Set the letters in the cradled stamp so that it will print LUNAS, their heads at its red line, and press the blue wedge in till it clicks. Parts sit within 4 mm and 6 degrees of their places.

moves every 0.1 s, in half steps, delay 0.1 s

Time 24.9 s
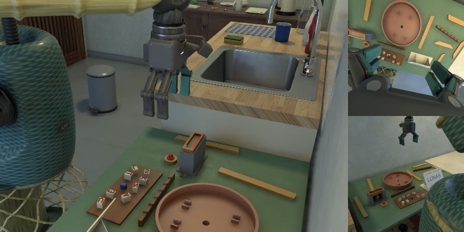C528 R493583421501600500463500407112e380528381

hold
R498502511
R492506526
R490510537500492500500
R490516541501478503500
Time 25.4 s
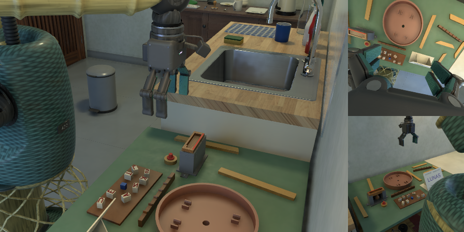C528 R492584425501600500464500407112e380527382

R488526544501460506500e520514492
R486538551501444506500e526522486
R485544552503428507500e533526486
R485546552502416508500e542528487
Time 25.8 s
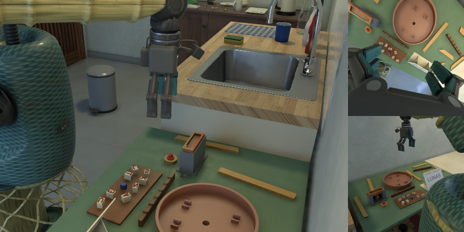C528 R489591435498600499498499400112e384529381

R487548549499410509500e547530490
R488550547496408509500e549530494
R487550546495410508500e548528496
R487550546496410507500e546524499
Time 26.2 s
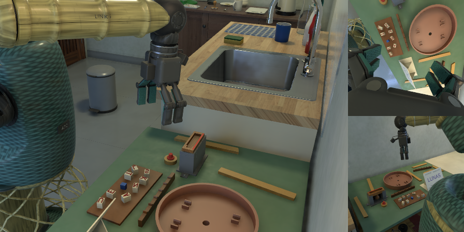C528 R486602446493600493561499421112e393536379

R489552543494410506500e543524500
R489556543492408505500e543526500
R490556541493408503500e539526499
R490554541492410502500e535526497
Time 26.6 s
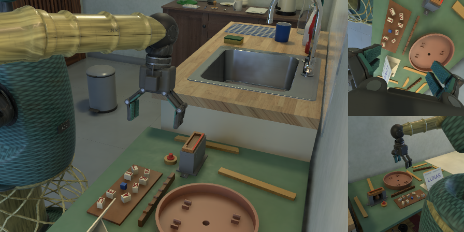C528 R484614455497599483598500479112e403541379

R490556541493410500500e534528496
R490558541492408497500e529530493
R492556538493410496500e522534488
R490558537494410494500e520540484
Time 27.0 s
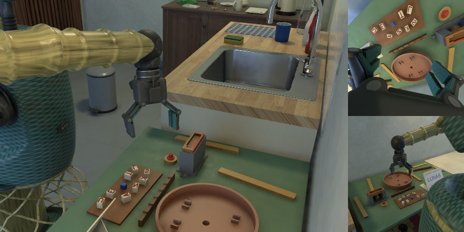C528 R482626464511597479588500547112e411547378

R493558536495410492500e515544477
R493558536495410492500e511548472
R493556533497416493500e507552471
R494552527500428493500e503550471
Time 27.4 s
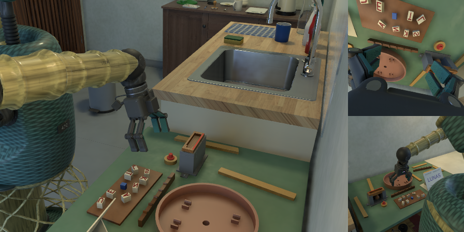C528 R480639472528595487539501592112e415556374

R494542520502446494500e499542473
R496532514502466497500e501532484
R498526511501482498500e505522492
R498520506
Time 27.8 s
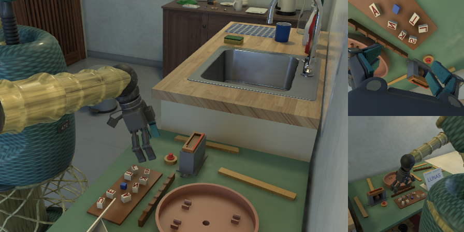C528 R480647476534594499503500600112e416565369

R498514503500498500500
R499508502
hold
hold
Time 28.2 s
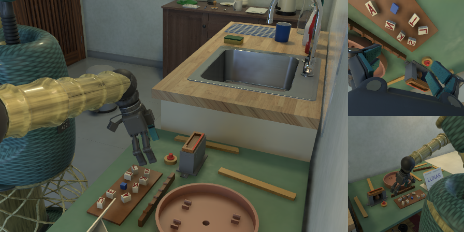C528 R479650477534594499501500600112e417567369

R502502501500502500460
R502516504500500500460
R502530508500498500460
R502536508500498500460e519520503
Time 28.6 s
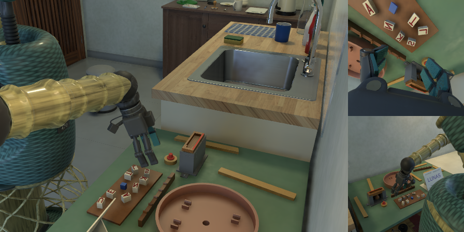C528 R479653477534594499501500600078e418567369

R500534507500500500460e519522500
R499528504500500500500
R501520503
R501512503
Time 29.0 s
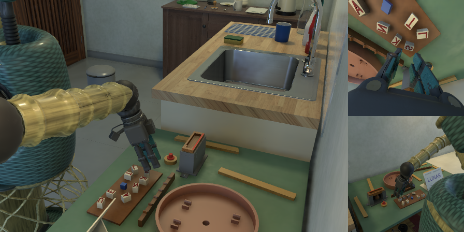C528 R480659478534594499501500600030e422571370

hold
R500500500
R500500500
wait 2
R500510500500498500500
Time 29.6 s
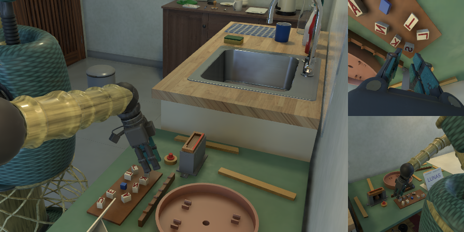C528 R480661478534594499501500600030e423571371

R500518500
R500520500
R500516500
hold
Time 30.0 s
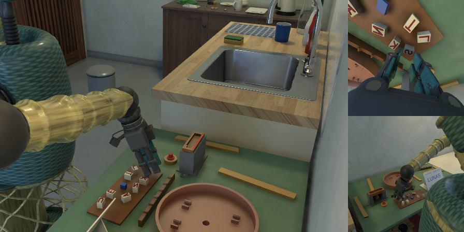C528 R480664478534594500500500600030e424573370

R500504500
R500502500500500500470
hold
hold
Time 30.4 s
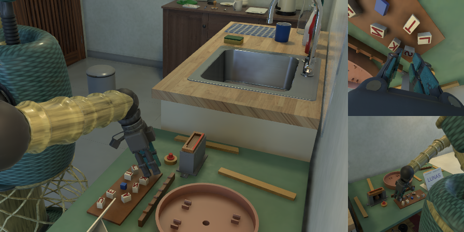C528 R480665478534594500500500600023e424574371

hold
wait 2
R499482502e493498496
R499464502500502500500e488488497
R502452501500512500500e491472506
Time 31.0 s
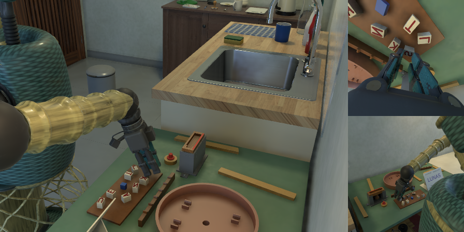C528 R480664478534594500500500600023e424573370

R508446505503526499500e498462518
R517440514503544499500e513452535
R527434520503558499500e526442555
R536436529503572499500e539436571
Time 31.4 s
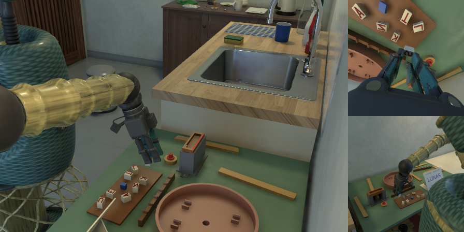C528 R481652479534594495519498598023e423566374

R544444536503580499500e550440585
R549452539502584497500e552444592
R554460542502586497500e552450596
R557466544502586494500e551458601
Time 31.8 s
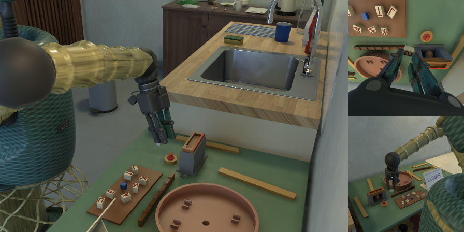C528 R491640486527594479570495571023e433553391

R560474547502586494500e551468601
R560480547501584496500e550476599
R559488548499582494500e547484596
R554498545499574494500e543494588
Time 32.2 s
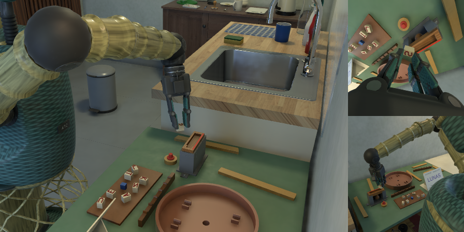C528 R504633496512594467599492514023e445545413

R547508538499562494500e537502572
R532516524499544494500e529508547
R517522514499526497500
R507522507501512498500
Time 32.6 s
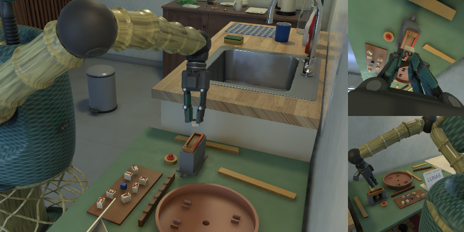C528 R514634504499593464594488467023e453545428

R503518502
R500512500500500500500
hold
hold
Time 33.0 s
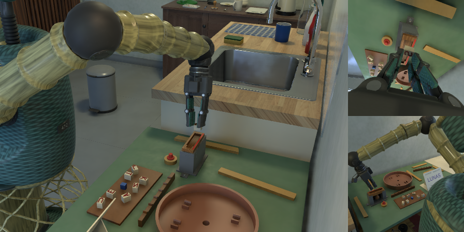C528 R515639504497593464592488462023e455547430

hold
hold
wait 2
R500510500
R498520499
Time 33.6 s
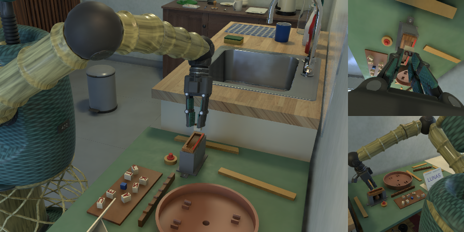C528 R515639505497593464592488462023e455547430

R498520499500498500500
R500516500e505512496
R500514500500498500500
R500512500
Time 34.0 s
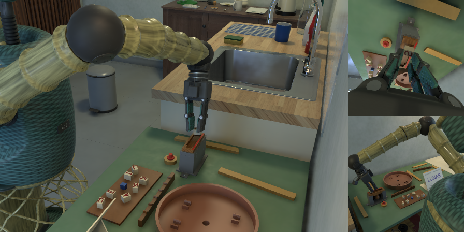C528 R515643504498593464592488463023e456549430

R496506502
R493502503
R497502501503500507500
R503504499506500513500
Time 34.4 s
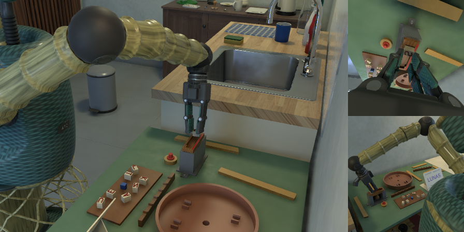C528 R514644505497593464592488463023e456549430

R506506499506500516500
R504504501506500513500
R503506502
R503508502501500503500
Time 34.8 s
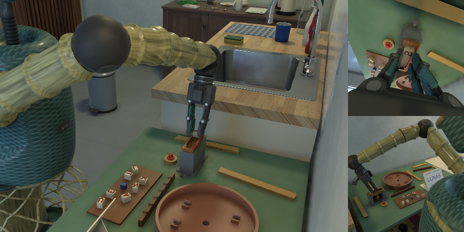C528 R516645504488594468593500463023e459553429

R502506504e508510503
R502504504
hold
hold
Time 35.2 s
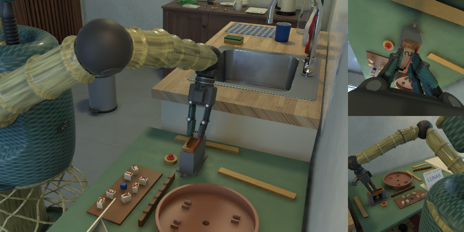C528 R516646505487594468593500463023e460555429

R500504500500500500510
R500504500500500500508
hold
hold
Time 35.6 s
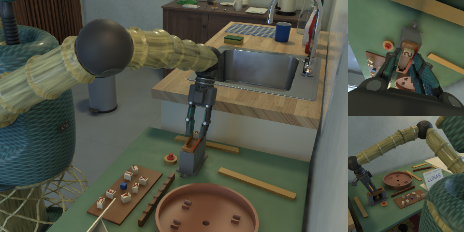C528 R516647505487594468593500463031e460555429

R500490500
R500474500
R488466490500508500500
R468470469500520500500e474480466
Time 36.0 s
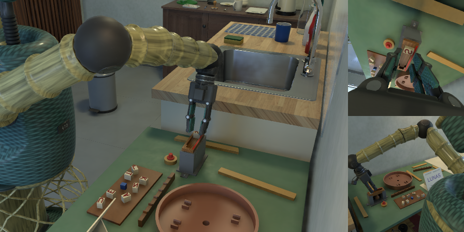C528 R516643505487594468593500462031e459554429

R450482448500536500503e464480445
R434494433500554500500e452478431
R424502426499570502500e443480422
R422508425499582502500e435482417
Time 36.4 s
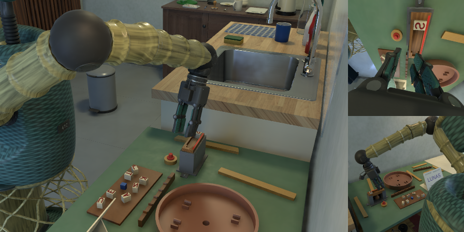C528 R504641493478594474576500435034e451549419

R423514424499590502500e427484414
R425516425499592502500e418484413
R427518426499592502500e411486413
R426522427499592502500e402490412
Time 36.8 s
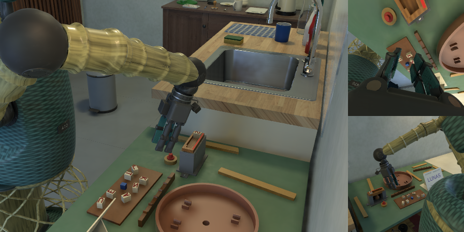C528 R487644477467594493520500402034e435545400

R425526425499590502500e392492413
R428528427499588502500e386494418
R434530433499584502500e390498428
R442532443499574502500e400502441
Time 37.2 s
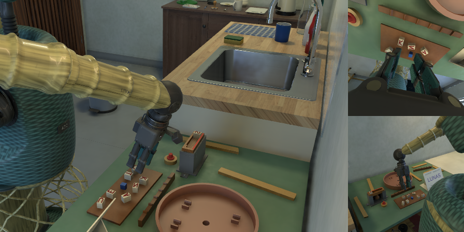C528 R471650461470594516453500412034e412543382

R455532456499556502500e423504457
R469532470498536499500
R483528482498520499500
R493522493
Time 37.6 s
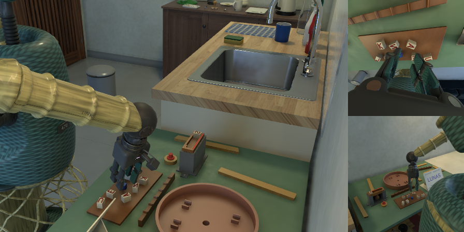C528 R462657453478594526424500435034e395544372

R501514498
R502508501
R500504500
hold
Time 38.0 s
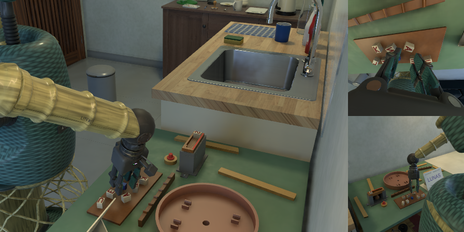C528 R461660452478594526423500436034e395545371

hold
hold
R499510504500508500500
R499520504500514500500
R501522503500510500500
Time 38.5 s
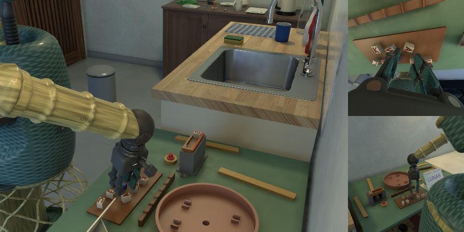C528 R461661452479594527422500438034e395545372

R499516502e508510495
R499510502e505508496
hold
hold
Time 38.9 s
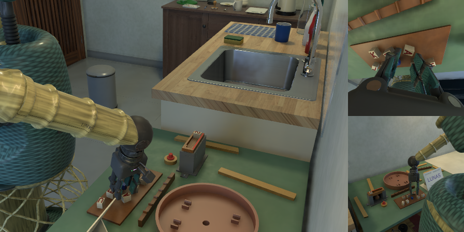C528 R461665453480594528419500441034e396546371

R500498500500500500466
hold
hold
hold
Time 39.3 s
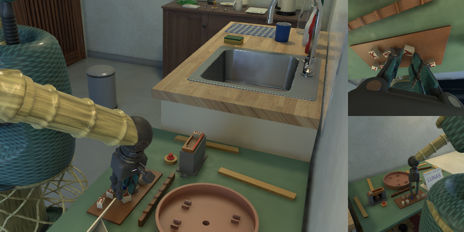C528 R461665453480594528419500441026e396546371

hold
hold
R500484500
R502466504500498500500
R515452514499486502500
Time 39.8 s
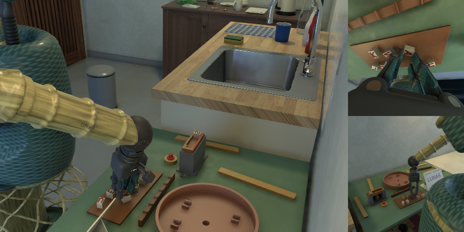C528 R461664452480594528419500441023e395546371

R529448529499470502500e532488524
R546448547499452502500e567492539
R557452559498436503500e596494558
R567456565496422502500e611496575
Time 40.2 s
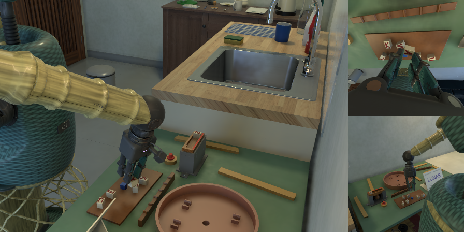C528 R467653458474594522433499425023e402542377

R569460569496412502500e613500583
R571464570497406501500e609502588
R572468569496406499500e600502592
R572472569496408499500e587504593
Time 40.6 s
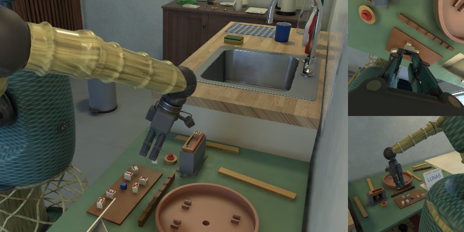C528 R482643472466594499491495400023e426542394

R574476573497406498500e577506591
R575480571496408495500e567510584
R574484570496410495500e556510575
R567492565498418496500e547512564
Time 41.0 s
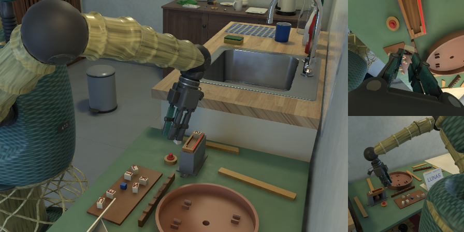C528 R499637487476594474557492419023e443543413

R559500556499430494500e536514550
R543512540499452494500e527516532
R527524525501470496500
R514524512501484498500
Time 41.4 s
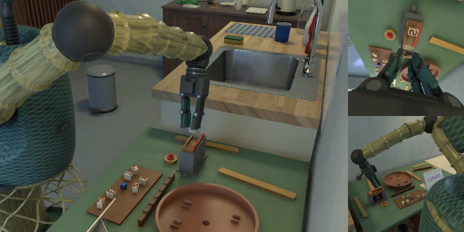C528 R511637499495593464590489457023e452547425

R505520503
R500512500
R500506500
hold
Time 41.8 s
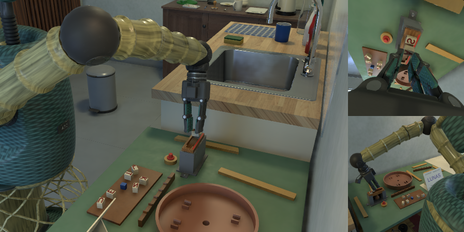C528 R513641500498593464592488464023e454548426

hold
hold
R499510502
R499516502
R498512503
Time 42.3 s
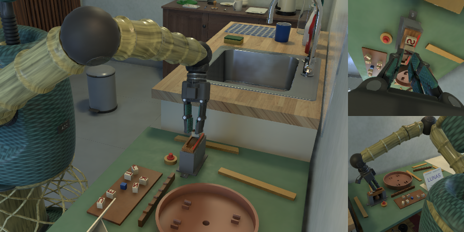C528 R513642500498593464592488463023e454549426

R495504504
R497502501503500507500
R501502498506500513500
R504504498506500516500e514528490
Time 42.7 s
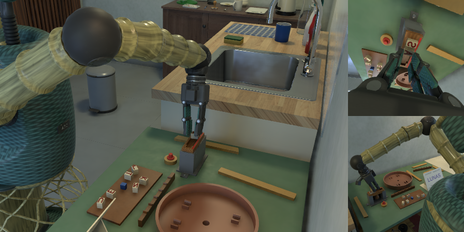C528 R513644501496593465592490463023e455550426

R504506501506500513500
R505508503
R502508504501500503500
R502506504
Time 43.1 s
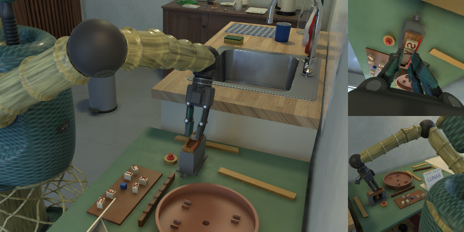C528 R514646501488594468593500463023e457554425

hold
R502504501
hold
hold
R502504501500500500510
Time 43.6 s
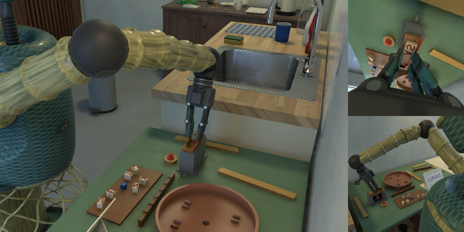C528 R514646501487594468593500463023e458555426

R502504501500500500508
hold
hold
R498490499
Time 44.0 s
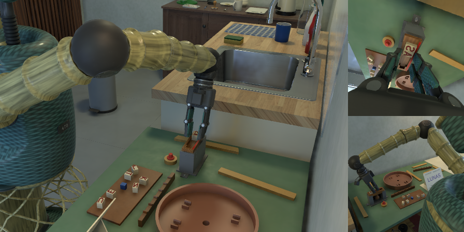C528 R515647501487594468593500463031e458555426

R498474499
R486466488500506500500e483484482
R461468468500518500500e470480459
R436484444500534500500e454476439
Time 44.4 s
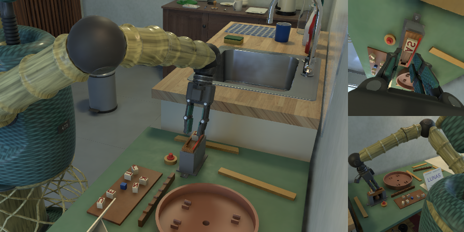C528 R513642500487594468592500461031e456553424

R416500428500550500500e441478423
R406512421499566502500e434482414
R404522420499576502500e428486412
R406530421499584502500e420490410
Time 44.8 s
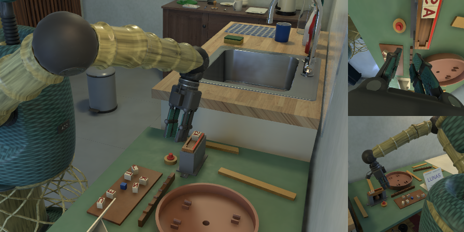C528 R496642486477594475573499431031e444548409

R406536421501586503500e413496407
R414538427501580503500e414500413
R425540436499570502500e422506425
R442540453499552502500e440510442
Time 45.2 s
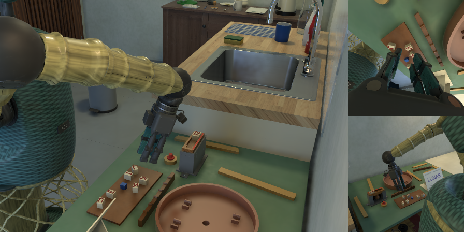C528 R476649470467594494519500402031e426547389

R460540469499534502500e463512461
R479534481499520502500e483510479
R493524493e498508492
R498516499e506506499
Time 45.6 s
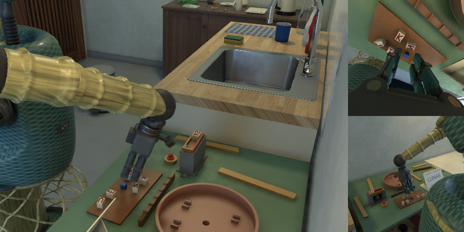C528 R467658462466594504490500400031e416549380

hold
R499504502
hold
hold
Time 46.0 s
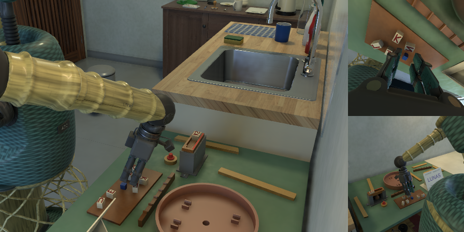C528 R466660462466594504490500401031e417550380

hold
R498510499
R499522497
R499522497
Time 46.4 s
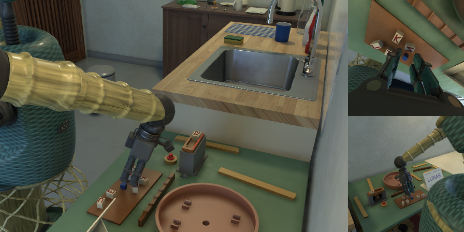C528 R466661462466594504490500401031e417550380

R500516500
R499508502
hold
R500500500
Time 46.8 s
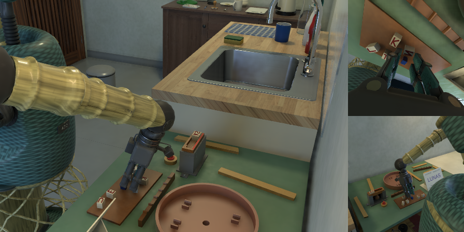C528 R466665461465594503490500401031e419551380

R500500500500500500469
hold
hold
hold
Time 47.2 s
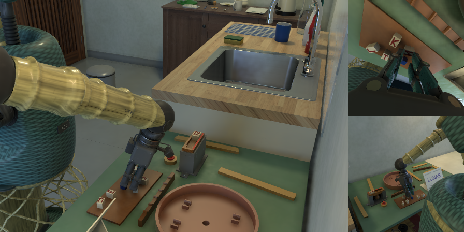C528 R466665461465594504490500401023e419551380

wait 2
R500484500e492496495
R503464502e486490496
R514446512498488499500e496478514
R530434527498474499500e516472537
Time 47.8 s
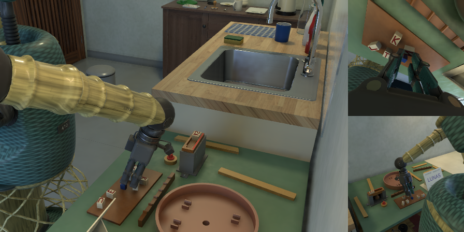C528 R466661461466594504490500401023e417550380

R558432547496456499500e549472561
R577436562494442498500e573478581
R587446571494428498500e583484595
R592452575494420498500e581490599
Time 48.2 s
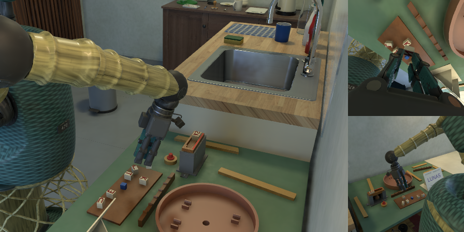C528 R478647470467594490520497402023e426545392

R594462576493416496500e575498594
R594470576494418494500e565502588
R588482570495426492500e555506577
R577492562497438493500e544510560
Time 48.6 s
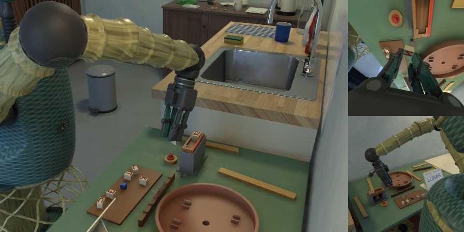C528 R498638486482593469573492432023e443544412

R557508544499454494500e535516542
R538522530501470496500
R519526515
R507520504501496498500
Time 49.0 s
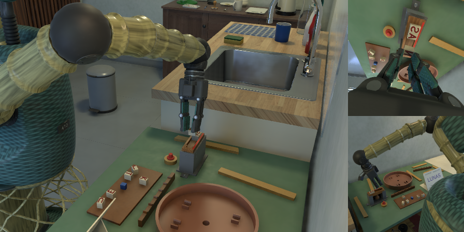C528 R511639496497593464592489462023e451547422

R500514500
hold
R500502500
hold
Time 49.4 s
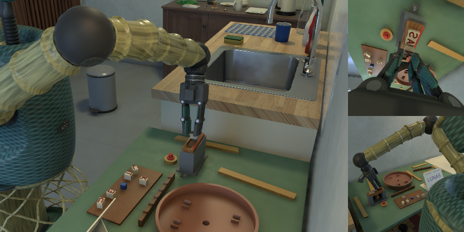C528 R512642497498593464592488463023e452548423

hold
hold
R500508500
R499516502
R498512503
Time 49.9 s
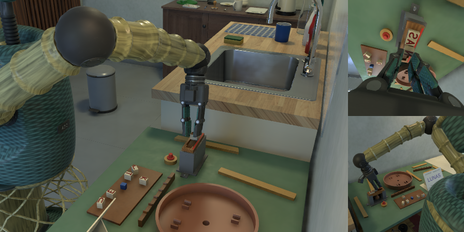C528 R512643497498593464592488463023e452548423

R495504504
R497502501503500507500e507514493
R503502499504500512500e512524489
R506506499506500516500
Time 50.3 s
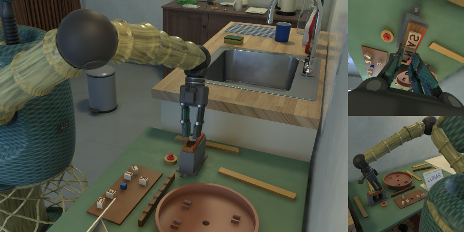C528 R512644497495594465593491463023e453550423

R504506501505500515500
R504506501503500509500
R503508502
R503506502
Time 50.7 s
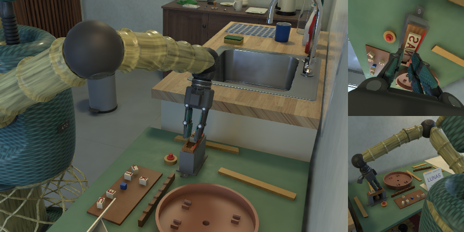C528 R513646497487594468593501463023e456554422

R502504504
hold
hold
R500504500500500500510
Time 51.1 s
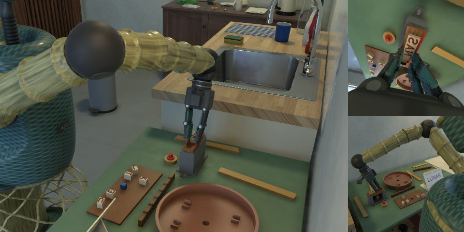C528 R513646498487594468593500463023e457555422

R500504500500500500508
hold
hold
R500496500
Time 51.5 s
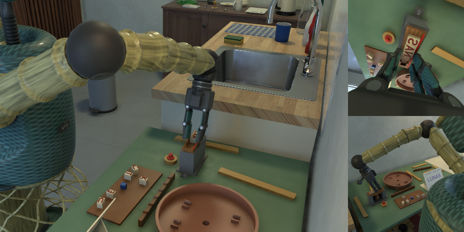C528 R513647498487594468593500463031e457555423

R500482500
R495468497501502498500
R473466480501510498500e474480474
R446476458500518500503e461480453
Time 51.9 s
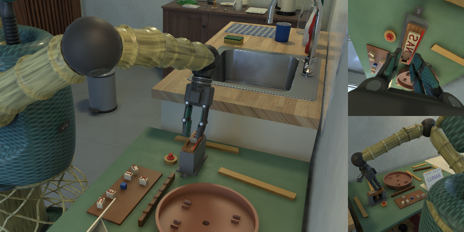C528 R512642497487594469592500462031e455553422

R425490439499530502500e449478436
R410498429499540502500e438480423
R402506426499550502500e429482418
R403510425499558502500e423486416
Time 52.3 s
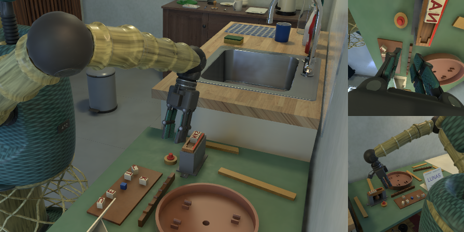C528 R495641484480594473580500440034e444548409

R403514425499560502500e419490416
R405518426499560502500e413494417
R405522426499560502500e408500418
R405524426499560502500e402504417
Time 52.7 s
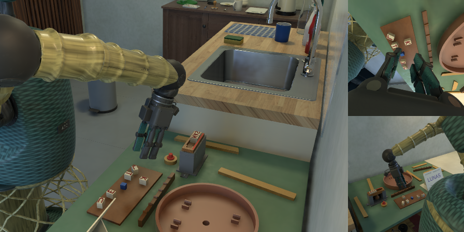C528 R474644468470594484546500411034e426546391

R407526427499560502500e394512417
R408530428499558502500e390518420
R417534436499552502500e396524429
R430534447499544502500e410526441
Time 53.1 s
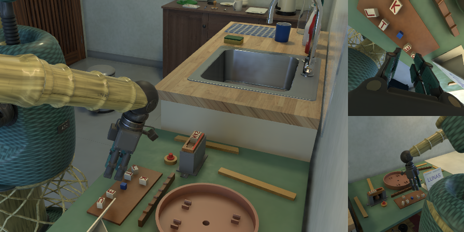C528 R453651452466594499504500400034e403548373

R449532462499530502500
R467532474499518502500
R484526487499510502500
R495520497
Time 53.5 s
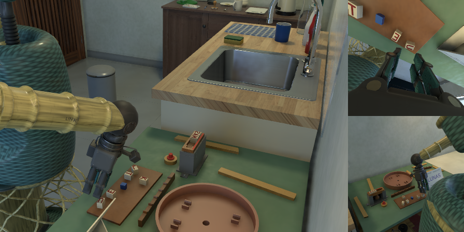C528 R443658445466594506484500401034e388553363

R500512500
hold
R502502501
hold
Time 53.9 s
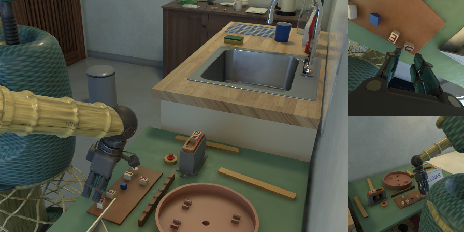C528 R443660444466594506483500401034e389554363

hold
hold
R499510502
R499520502e508512495
R499522502
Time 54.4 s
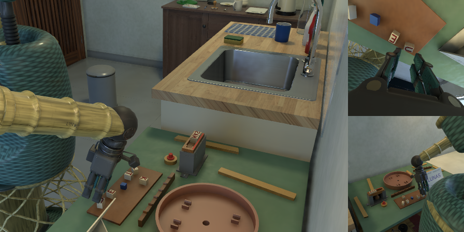C528 R443661445466594506483500401034e389554363

R498516499
R500508500
R499504502
hold
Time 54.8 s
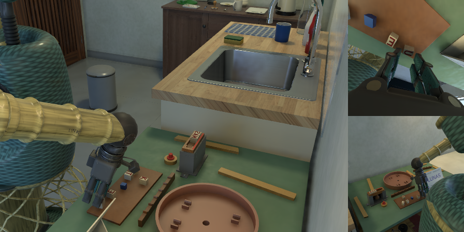C528 R443665444466594506483500401034e391556363

hold
R502498501501500498466
hold
R500500500
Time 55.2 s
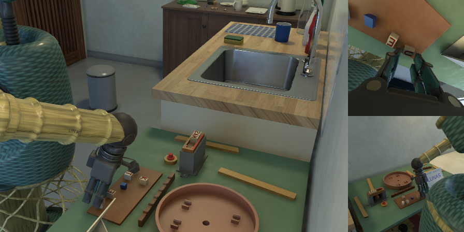C528 R443665445466594506483500401031e391556362

hold
hold
hold
R499484502
R502466504
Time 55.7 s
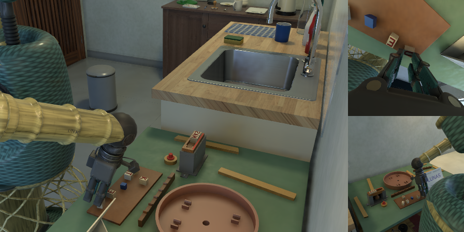C528 R443665445466594506483500401023e391557362

R519452515497492501500e512476518
R540450531497482501500e546470535
R566450548497468501500e578464556
R579454561497458501500e599464572
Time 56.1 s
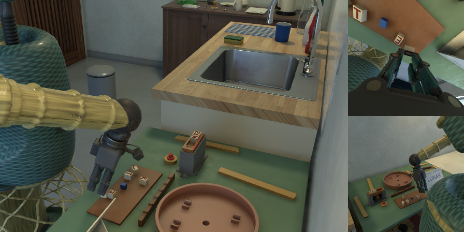C528 R447656448466594503489499401023e393551366

R588458567496450499500e607470582
R589462568496444499500e603476584
R591466569497442498500e596484584
R591468569498442496500e587488583
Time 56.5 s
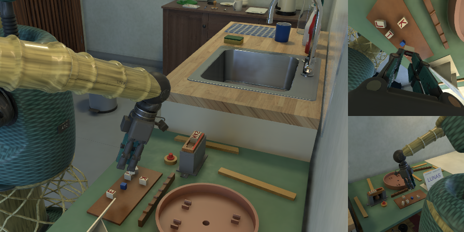C528 R466646461467594487526496404023e416545383

R592472567498442496500e579494580
R594474569496440495500e573498581
R594480569496440495500e567502580
R593482570497442493500e562506574
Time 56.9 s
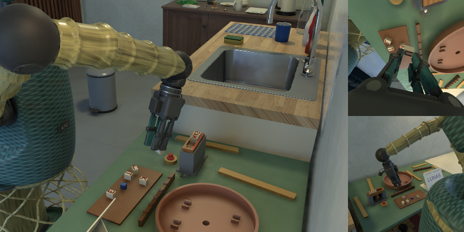C528 R487639476478594472565493424023e434543401

R585490563499448494500e552510563
R575498554499456494500e544512553
R556510539499468494500e534514536
R537518524501480496500
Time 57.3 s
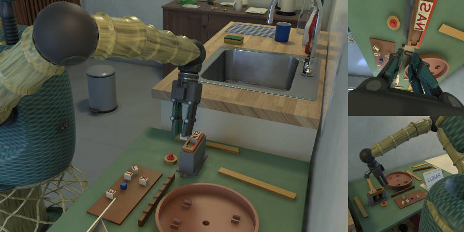C528 R505637490493593464589490455023e446545416

R520522510
R506520502
R498512499
R498504499
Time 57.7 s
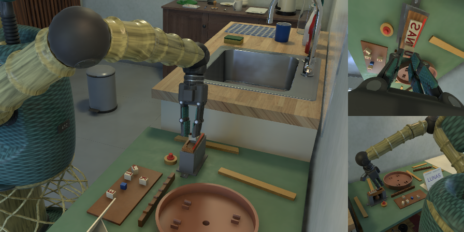C528 R511641493498593464592488463023e450548419

hold
hold
R499510502
R501516503
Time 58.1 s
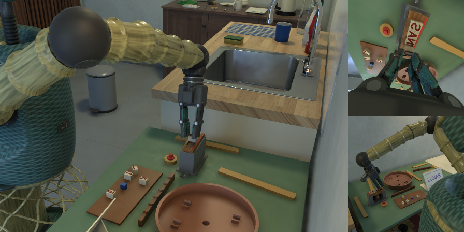C528 R510642493498593464592488463023e450548419

R498512503
R496504502
R497502501503500507500
R503502499506500513500e511524490
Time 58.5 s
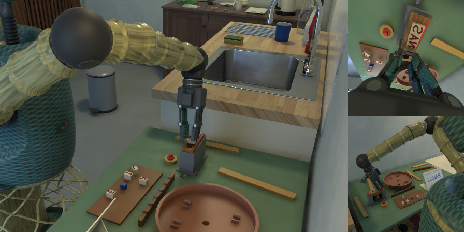C528 R510644494497593464592488463023e451548420

R506506499506500516500
R506506499505498515500
R505506503
R504508505
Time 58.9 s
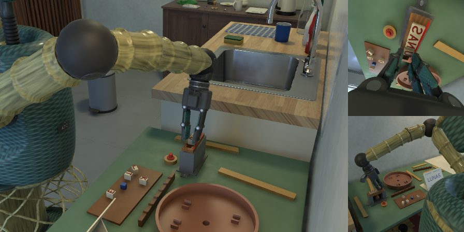C528 R511645493487594468593500463023e454553418

R502506504
R501504503
R502504501
hold
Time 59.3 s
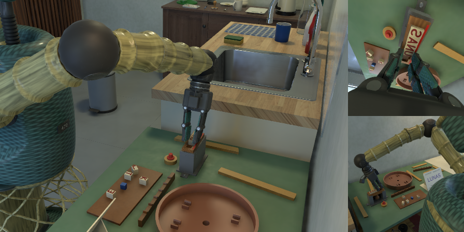C528 R512646494487594468593500463023e455554419

hold
R502504501500500500510
R502504501500500500508
hold
hold
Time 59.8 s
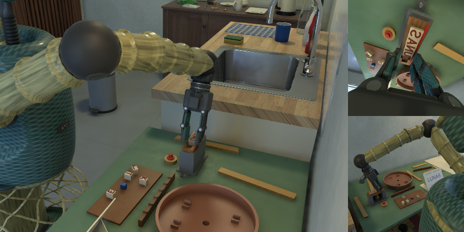C528 R512647494487594468593500463032e455554420

R497490501
R497474501e493494493
R482466495500506500500e483486486
R450472484499516502500e469474478
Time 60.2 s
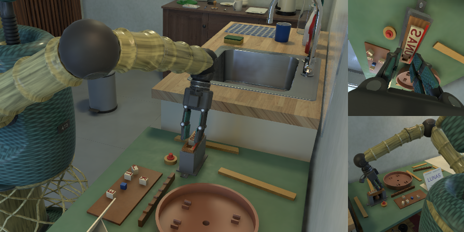C528 R512644494487594468593500463031e454553419

R417486477496528502500e461470468
R393506470495540504500e455472459
R380524467494552506500e456480454
R377536465493562507500e459486454
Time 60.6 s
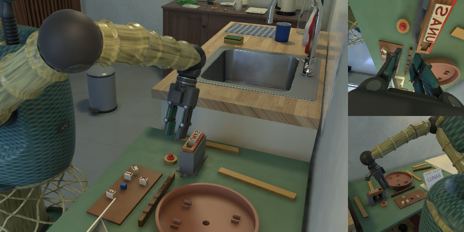C528 R495641490480593469584500445031e446547413

R388542470493560507500e464492457
R400546473495556508500e470500459
R424546481496544507500e481508466
R449544486497528505500
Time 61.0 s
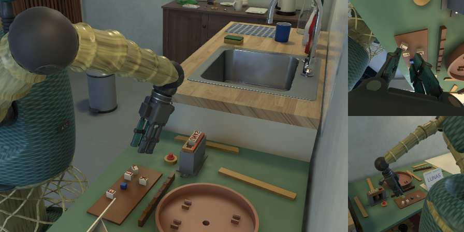C528 R471650483465591478553500415031e438545403

R471538493499516504500
R488528500
R497518501500502500500
R502508501
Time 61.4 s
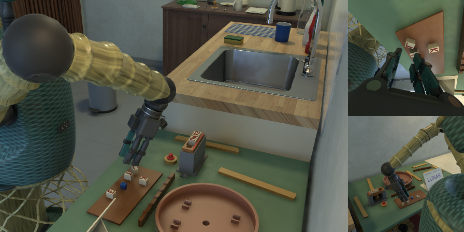C528 R463658482460590482540500409031e437548400

R500502500
hold
R500500500
hold
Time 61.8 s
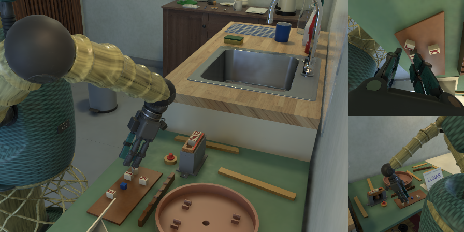C528 R463660481460590482540500408031e438548401

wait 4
R502512501
R503524502500502500500
R503524502e514516500
R501518503e511514498
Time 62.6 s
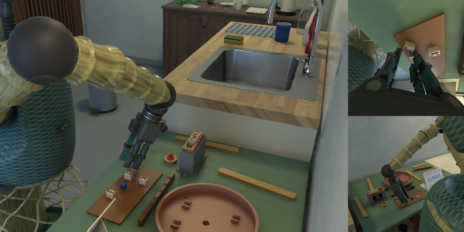C528 R464662482460590482540500408031e439549401

R499510502
R500504500
hold
R500500500500500500469
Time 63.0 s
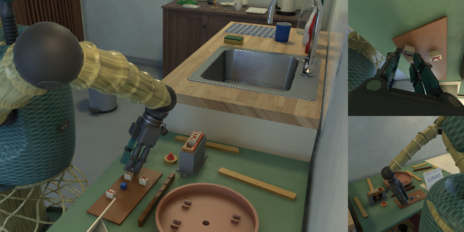C528 R464665482460590483540500408031e441551401

hold
hold
hold
hold
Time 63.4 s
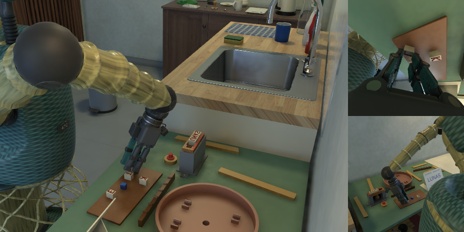C528 R464665482460590483540500408023e441551401

hold
R500482500
R503464499500498500500
R521446504498490499500e487478508
R546436511497480498500e499480523
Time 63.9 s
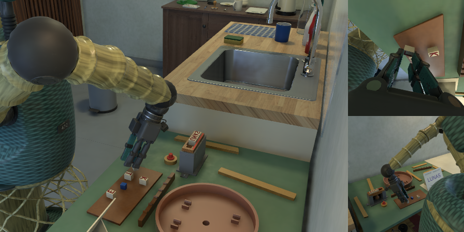C528 R465660482460590482541500409023e439549401

R576430516495466497500e515480543
R597430520495452497500e527480558
R612436523493442496500e532486564
R616446523493436493500e532492564
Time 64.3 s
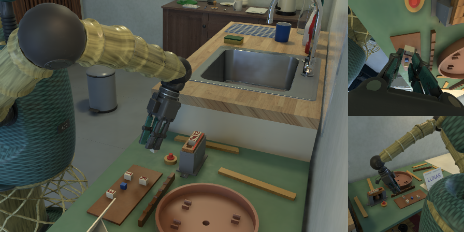C528 R482644485469590469565496424023e441544409

R608460521494440491500e530498553
R596474518495450490500e526502541
R572498514497464493500e524510530
R548520510498476496500e521516519
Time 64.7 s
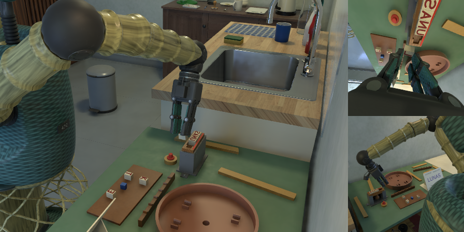C528 R504636489489589456589490456023e448544420

R526526505
R506520502499496497500
R500512500
R500506500
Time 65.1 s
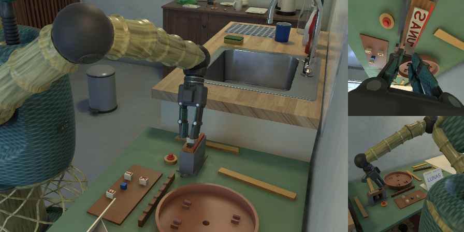C528 R509641490494589455592488463023e451547423

hold
hold
hold
R499504504
R501508506
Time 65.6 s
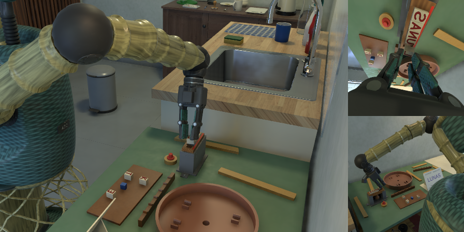C528 R509642490494589455592488463023e451547423

R503506507
R501504506
R501504503
R500506500
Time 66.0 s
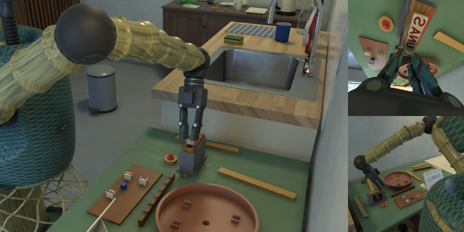C528 R509643491494589455592488463023e452547424

R497504501
R495502504502500501500
R498500503503500507500
R503502499506500513500e509520489
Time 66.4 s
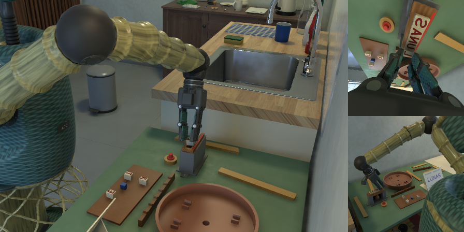C528 R509644491493589455592489463023e453548424

R506504499506500516500
R507506497506500513500
R504510498503500507500
R501512498
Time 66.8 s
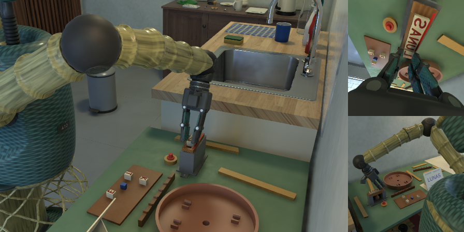C528 R510645491484590459593499462023e455552423

hold
hold
R500502500500500500510
R500502500500500500508
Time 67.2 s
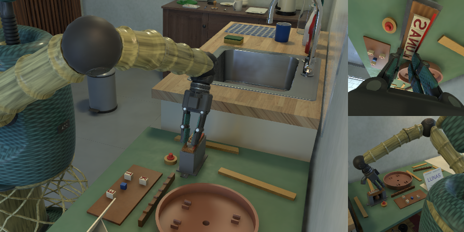C528 R510646491484590459593500462023e455552423

hold
hold
R499496502
R500482500e498498496
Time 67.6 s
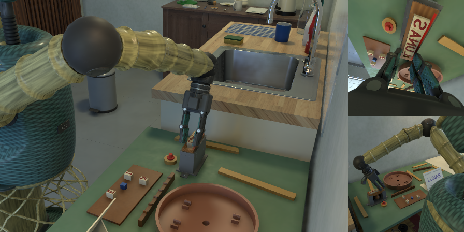C528 R510646491484590459593500462031e455553423

R495470497500500500494
R472468481
R444476466503498499500e458478451
R420490447e446482426
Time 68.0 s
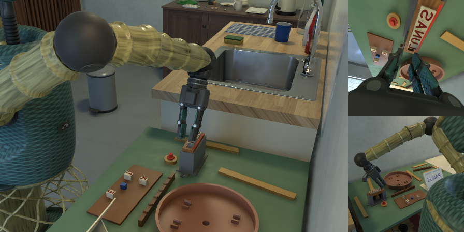C528 R506641488484590459593500463025e452550420

R403508436506498499500e436488415
R399520436506496499500e434496411
R399526436506496499500e433504413
R401534435506498499500e432510415
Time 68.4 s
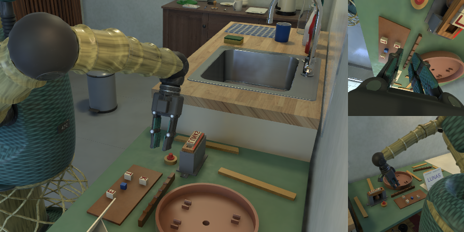C528 R485643475487592463594499465025e439547403

R402540438506498499500e434516418
R412542445506498499500e440522427
R429542456504498501500e453524440
R449542469503498502500e471524460
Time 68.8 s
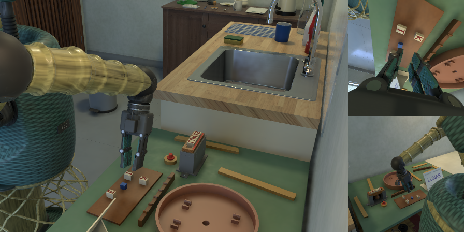C528 R465652463489594466594499467025e424550385

R467538481e488520475
R484530492
R497520498500500500500
R500510500
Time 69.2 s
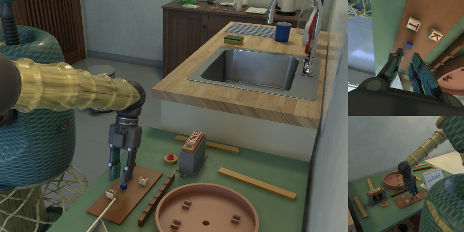C528 R459660459489594467595500468025e421555379

R500506500
hold
hold
hold
R499510502
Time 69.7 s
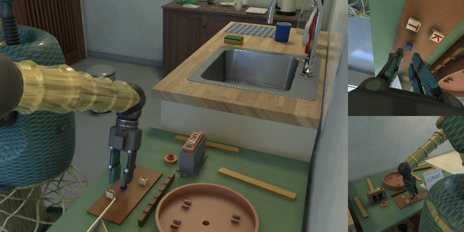C528 R459661459489594468595500468025e421555379

R499520502500498500500
R500522500
R500516500
R499508502e507510497
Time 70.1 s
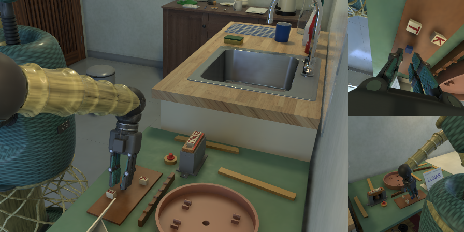C528 R459664459489594467595500469025e423557379

hold
hold
R500500500
R500500500500500500475
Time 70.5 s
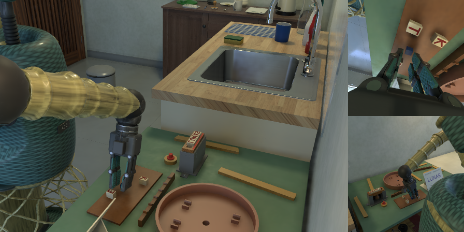C528 R459665459489594467595500469025e424558379

hold
hold
hold
hold
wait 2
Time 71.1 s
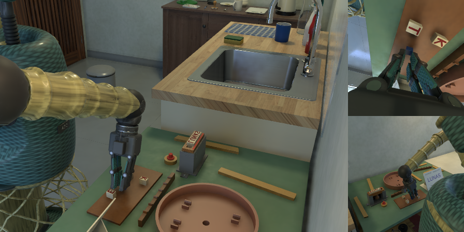C528 R459665459489594467595500469015e424558379

hold
R502484501
R503466502
R518450512499500497500e489476510
R538442522e502472523
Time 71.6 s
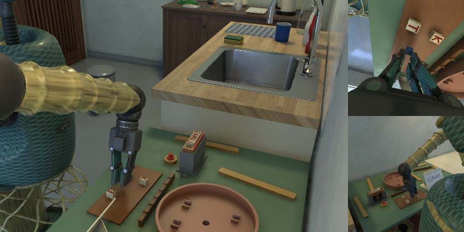C528 R459660459490594468595500469015e422556379

R562440536498502496500e520468539
R580442545497504493500e534468554
R590444552497504491500e542470563
R594450554496504488500e545474566
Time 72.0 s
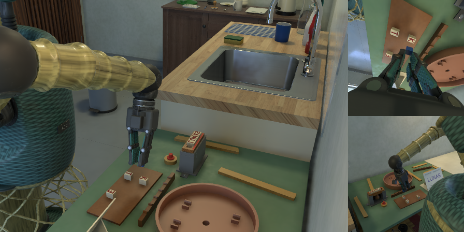C528 R474647467492594466594496467015e426549387

R597458556497504486500e548480569
R597466556497504486500e549486571
R589478551496502488500e545492566
R577488543497502491500e541498558
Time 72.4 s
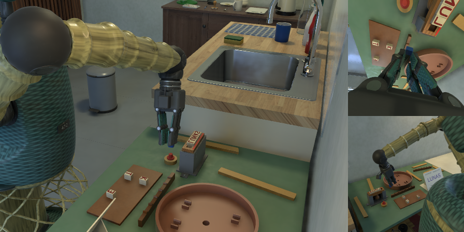C528 R495638479499593464592487464015e436545402

R557504533497502493500e535506545
R536518521499502494500e527510528
R518522509e516510513
R505520503e508508503
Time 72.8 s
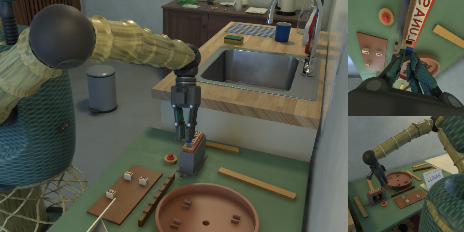C528 R507640485502592462591482463015e444545412

R500514500e506508499
hold
R498502499
hold
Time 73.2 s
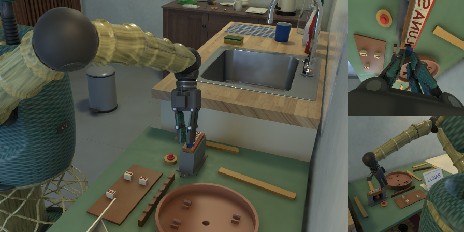C528 R507642485503592462591482463015e446547412

hold
hold
R501504506
R503506507
R503506507
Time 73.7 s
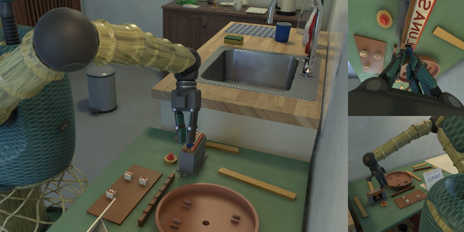C528 R507643486503592462591482463015e446547413

R501504506
R501504503
R500506500
R497504501
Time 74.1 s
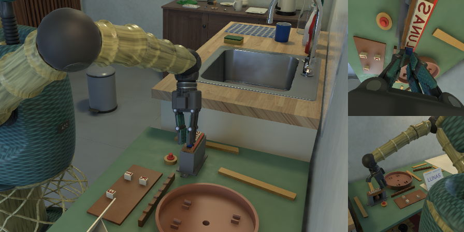C528 R507644487503592462591482463015e447547414

R493502503
R499500502503500509500
R506502499507500519500
R509504497509500523500e517536485
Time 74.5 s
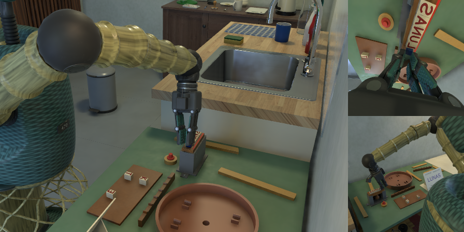C528 R507644487499593464592487463015e447548414

R507506497508500520500
R504508498506500513500
R504508498
R501504498
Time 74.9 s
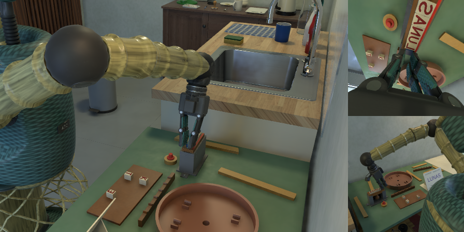C528 R508646486487594469593500462015e450554411

hold
hold
R500502500500500500510
R500500500500500500508
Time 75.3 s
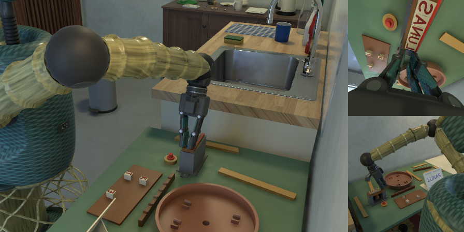C528 R508646486487594468593500462015e451555411

hold
hold
R499498502
R499492502
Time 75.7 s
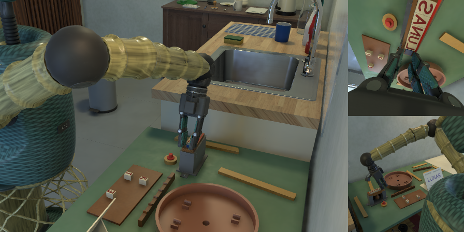C528 R508646486487594469593500462023e451555411

R500486500
R500486500
R500492500
hold
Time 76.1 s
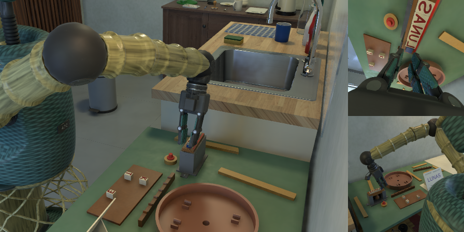C528 R508644486487594469593500462023e450553411

hold
R499500502500500500477
hold
hold
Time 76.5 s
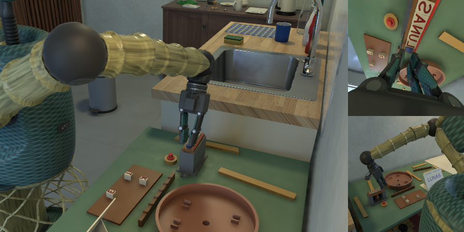C528 R508644486487594469593500462007e450553411

hold
hold
R500506500
R500512500
R498518499
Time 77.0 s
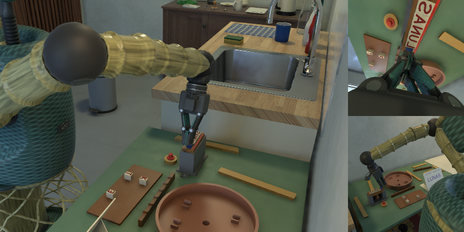C528 R508645486487594469593500462000e450553411

R499518497e505512496
R498522496e508516495
R499528494
R499532494
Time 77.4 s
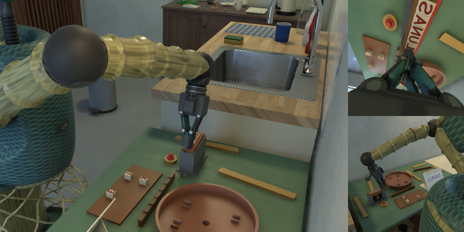C528 R508646486488594469593500462000e450555411

R499534494
hold
hold
R499514497
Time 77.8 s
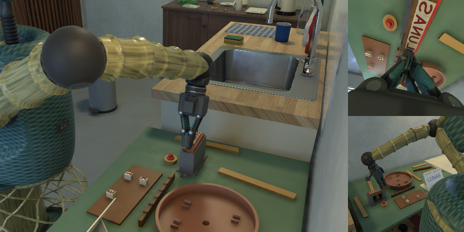C528 R508646486489595470593499462000e450555410

R500496500495500504540
R501480506496500502540e501490513
R504464512497500501540e500486514
R506448520497500501540e499478521
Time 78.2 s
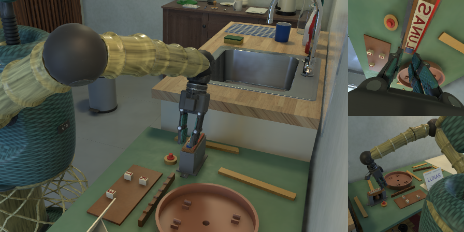C528 R508643487487594469593500462038e450554411

R510438528499500502526e497474527
R510436528e497474527
R510442525e496478524
R508460517e498484518
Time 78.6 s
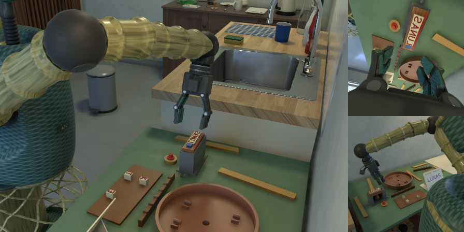C528 R510631491487594469593501462070e449548416

R506472513e500490512
R503486507
R501494503
hold
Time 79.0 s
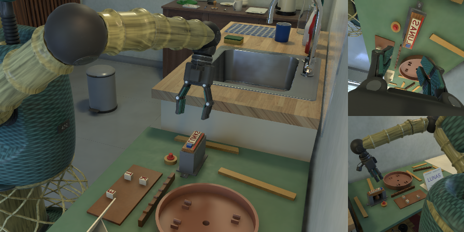C528 R511625494487594468593501462070e449546419

hold
hold
hold
hold
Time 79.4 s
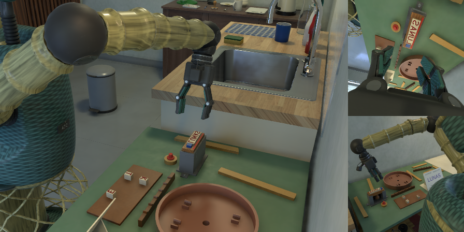C528 R511624494487594468593501462070e449546419

hold
hold
hold
hold
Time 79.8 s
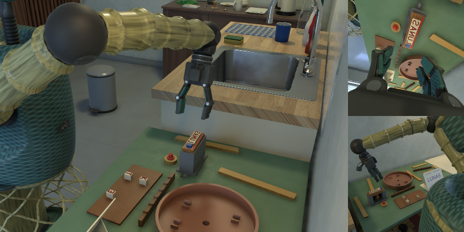C528 R511625494487594468593501462070e449546419

done
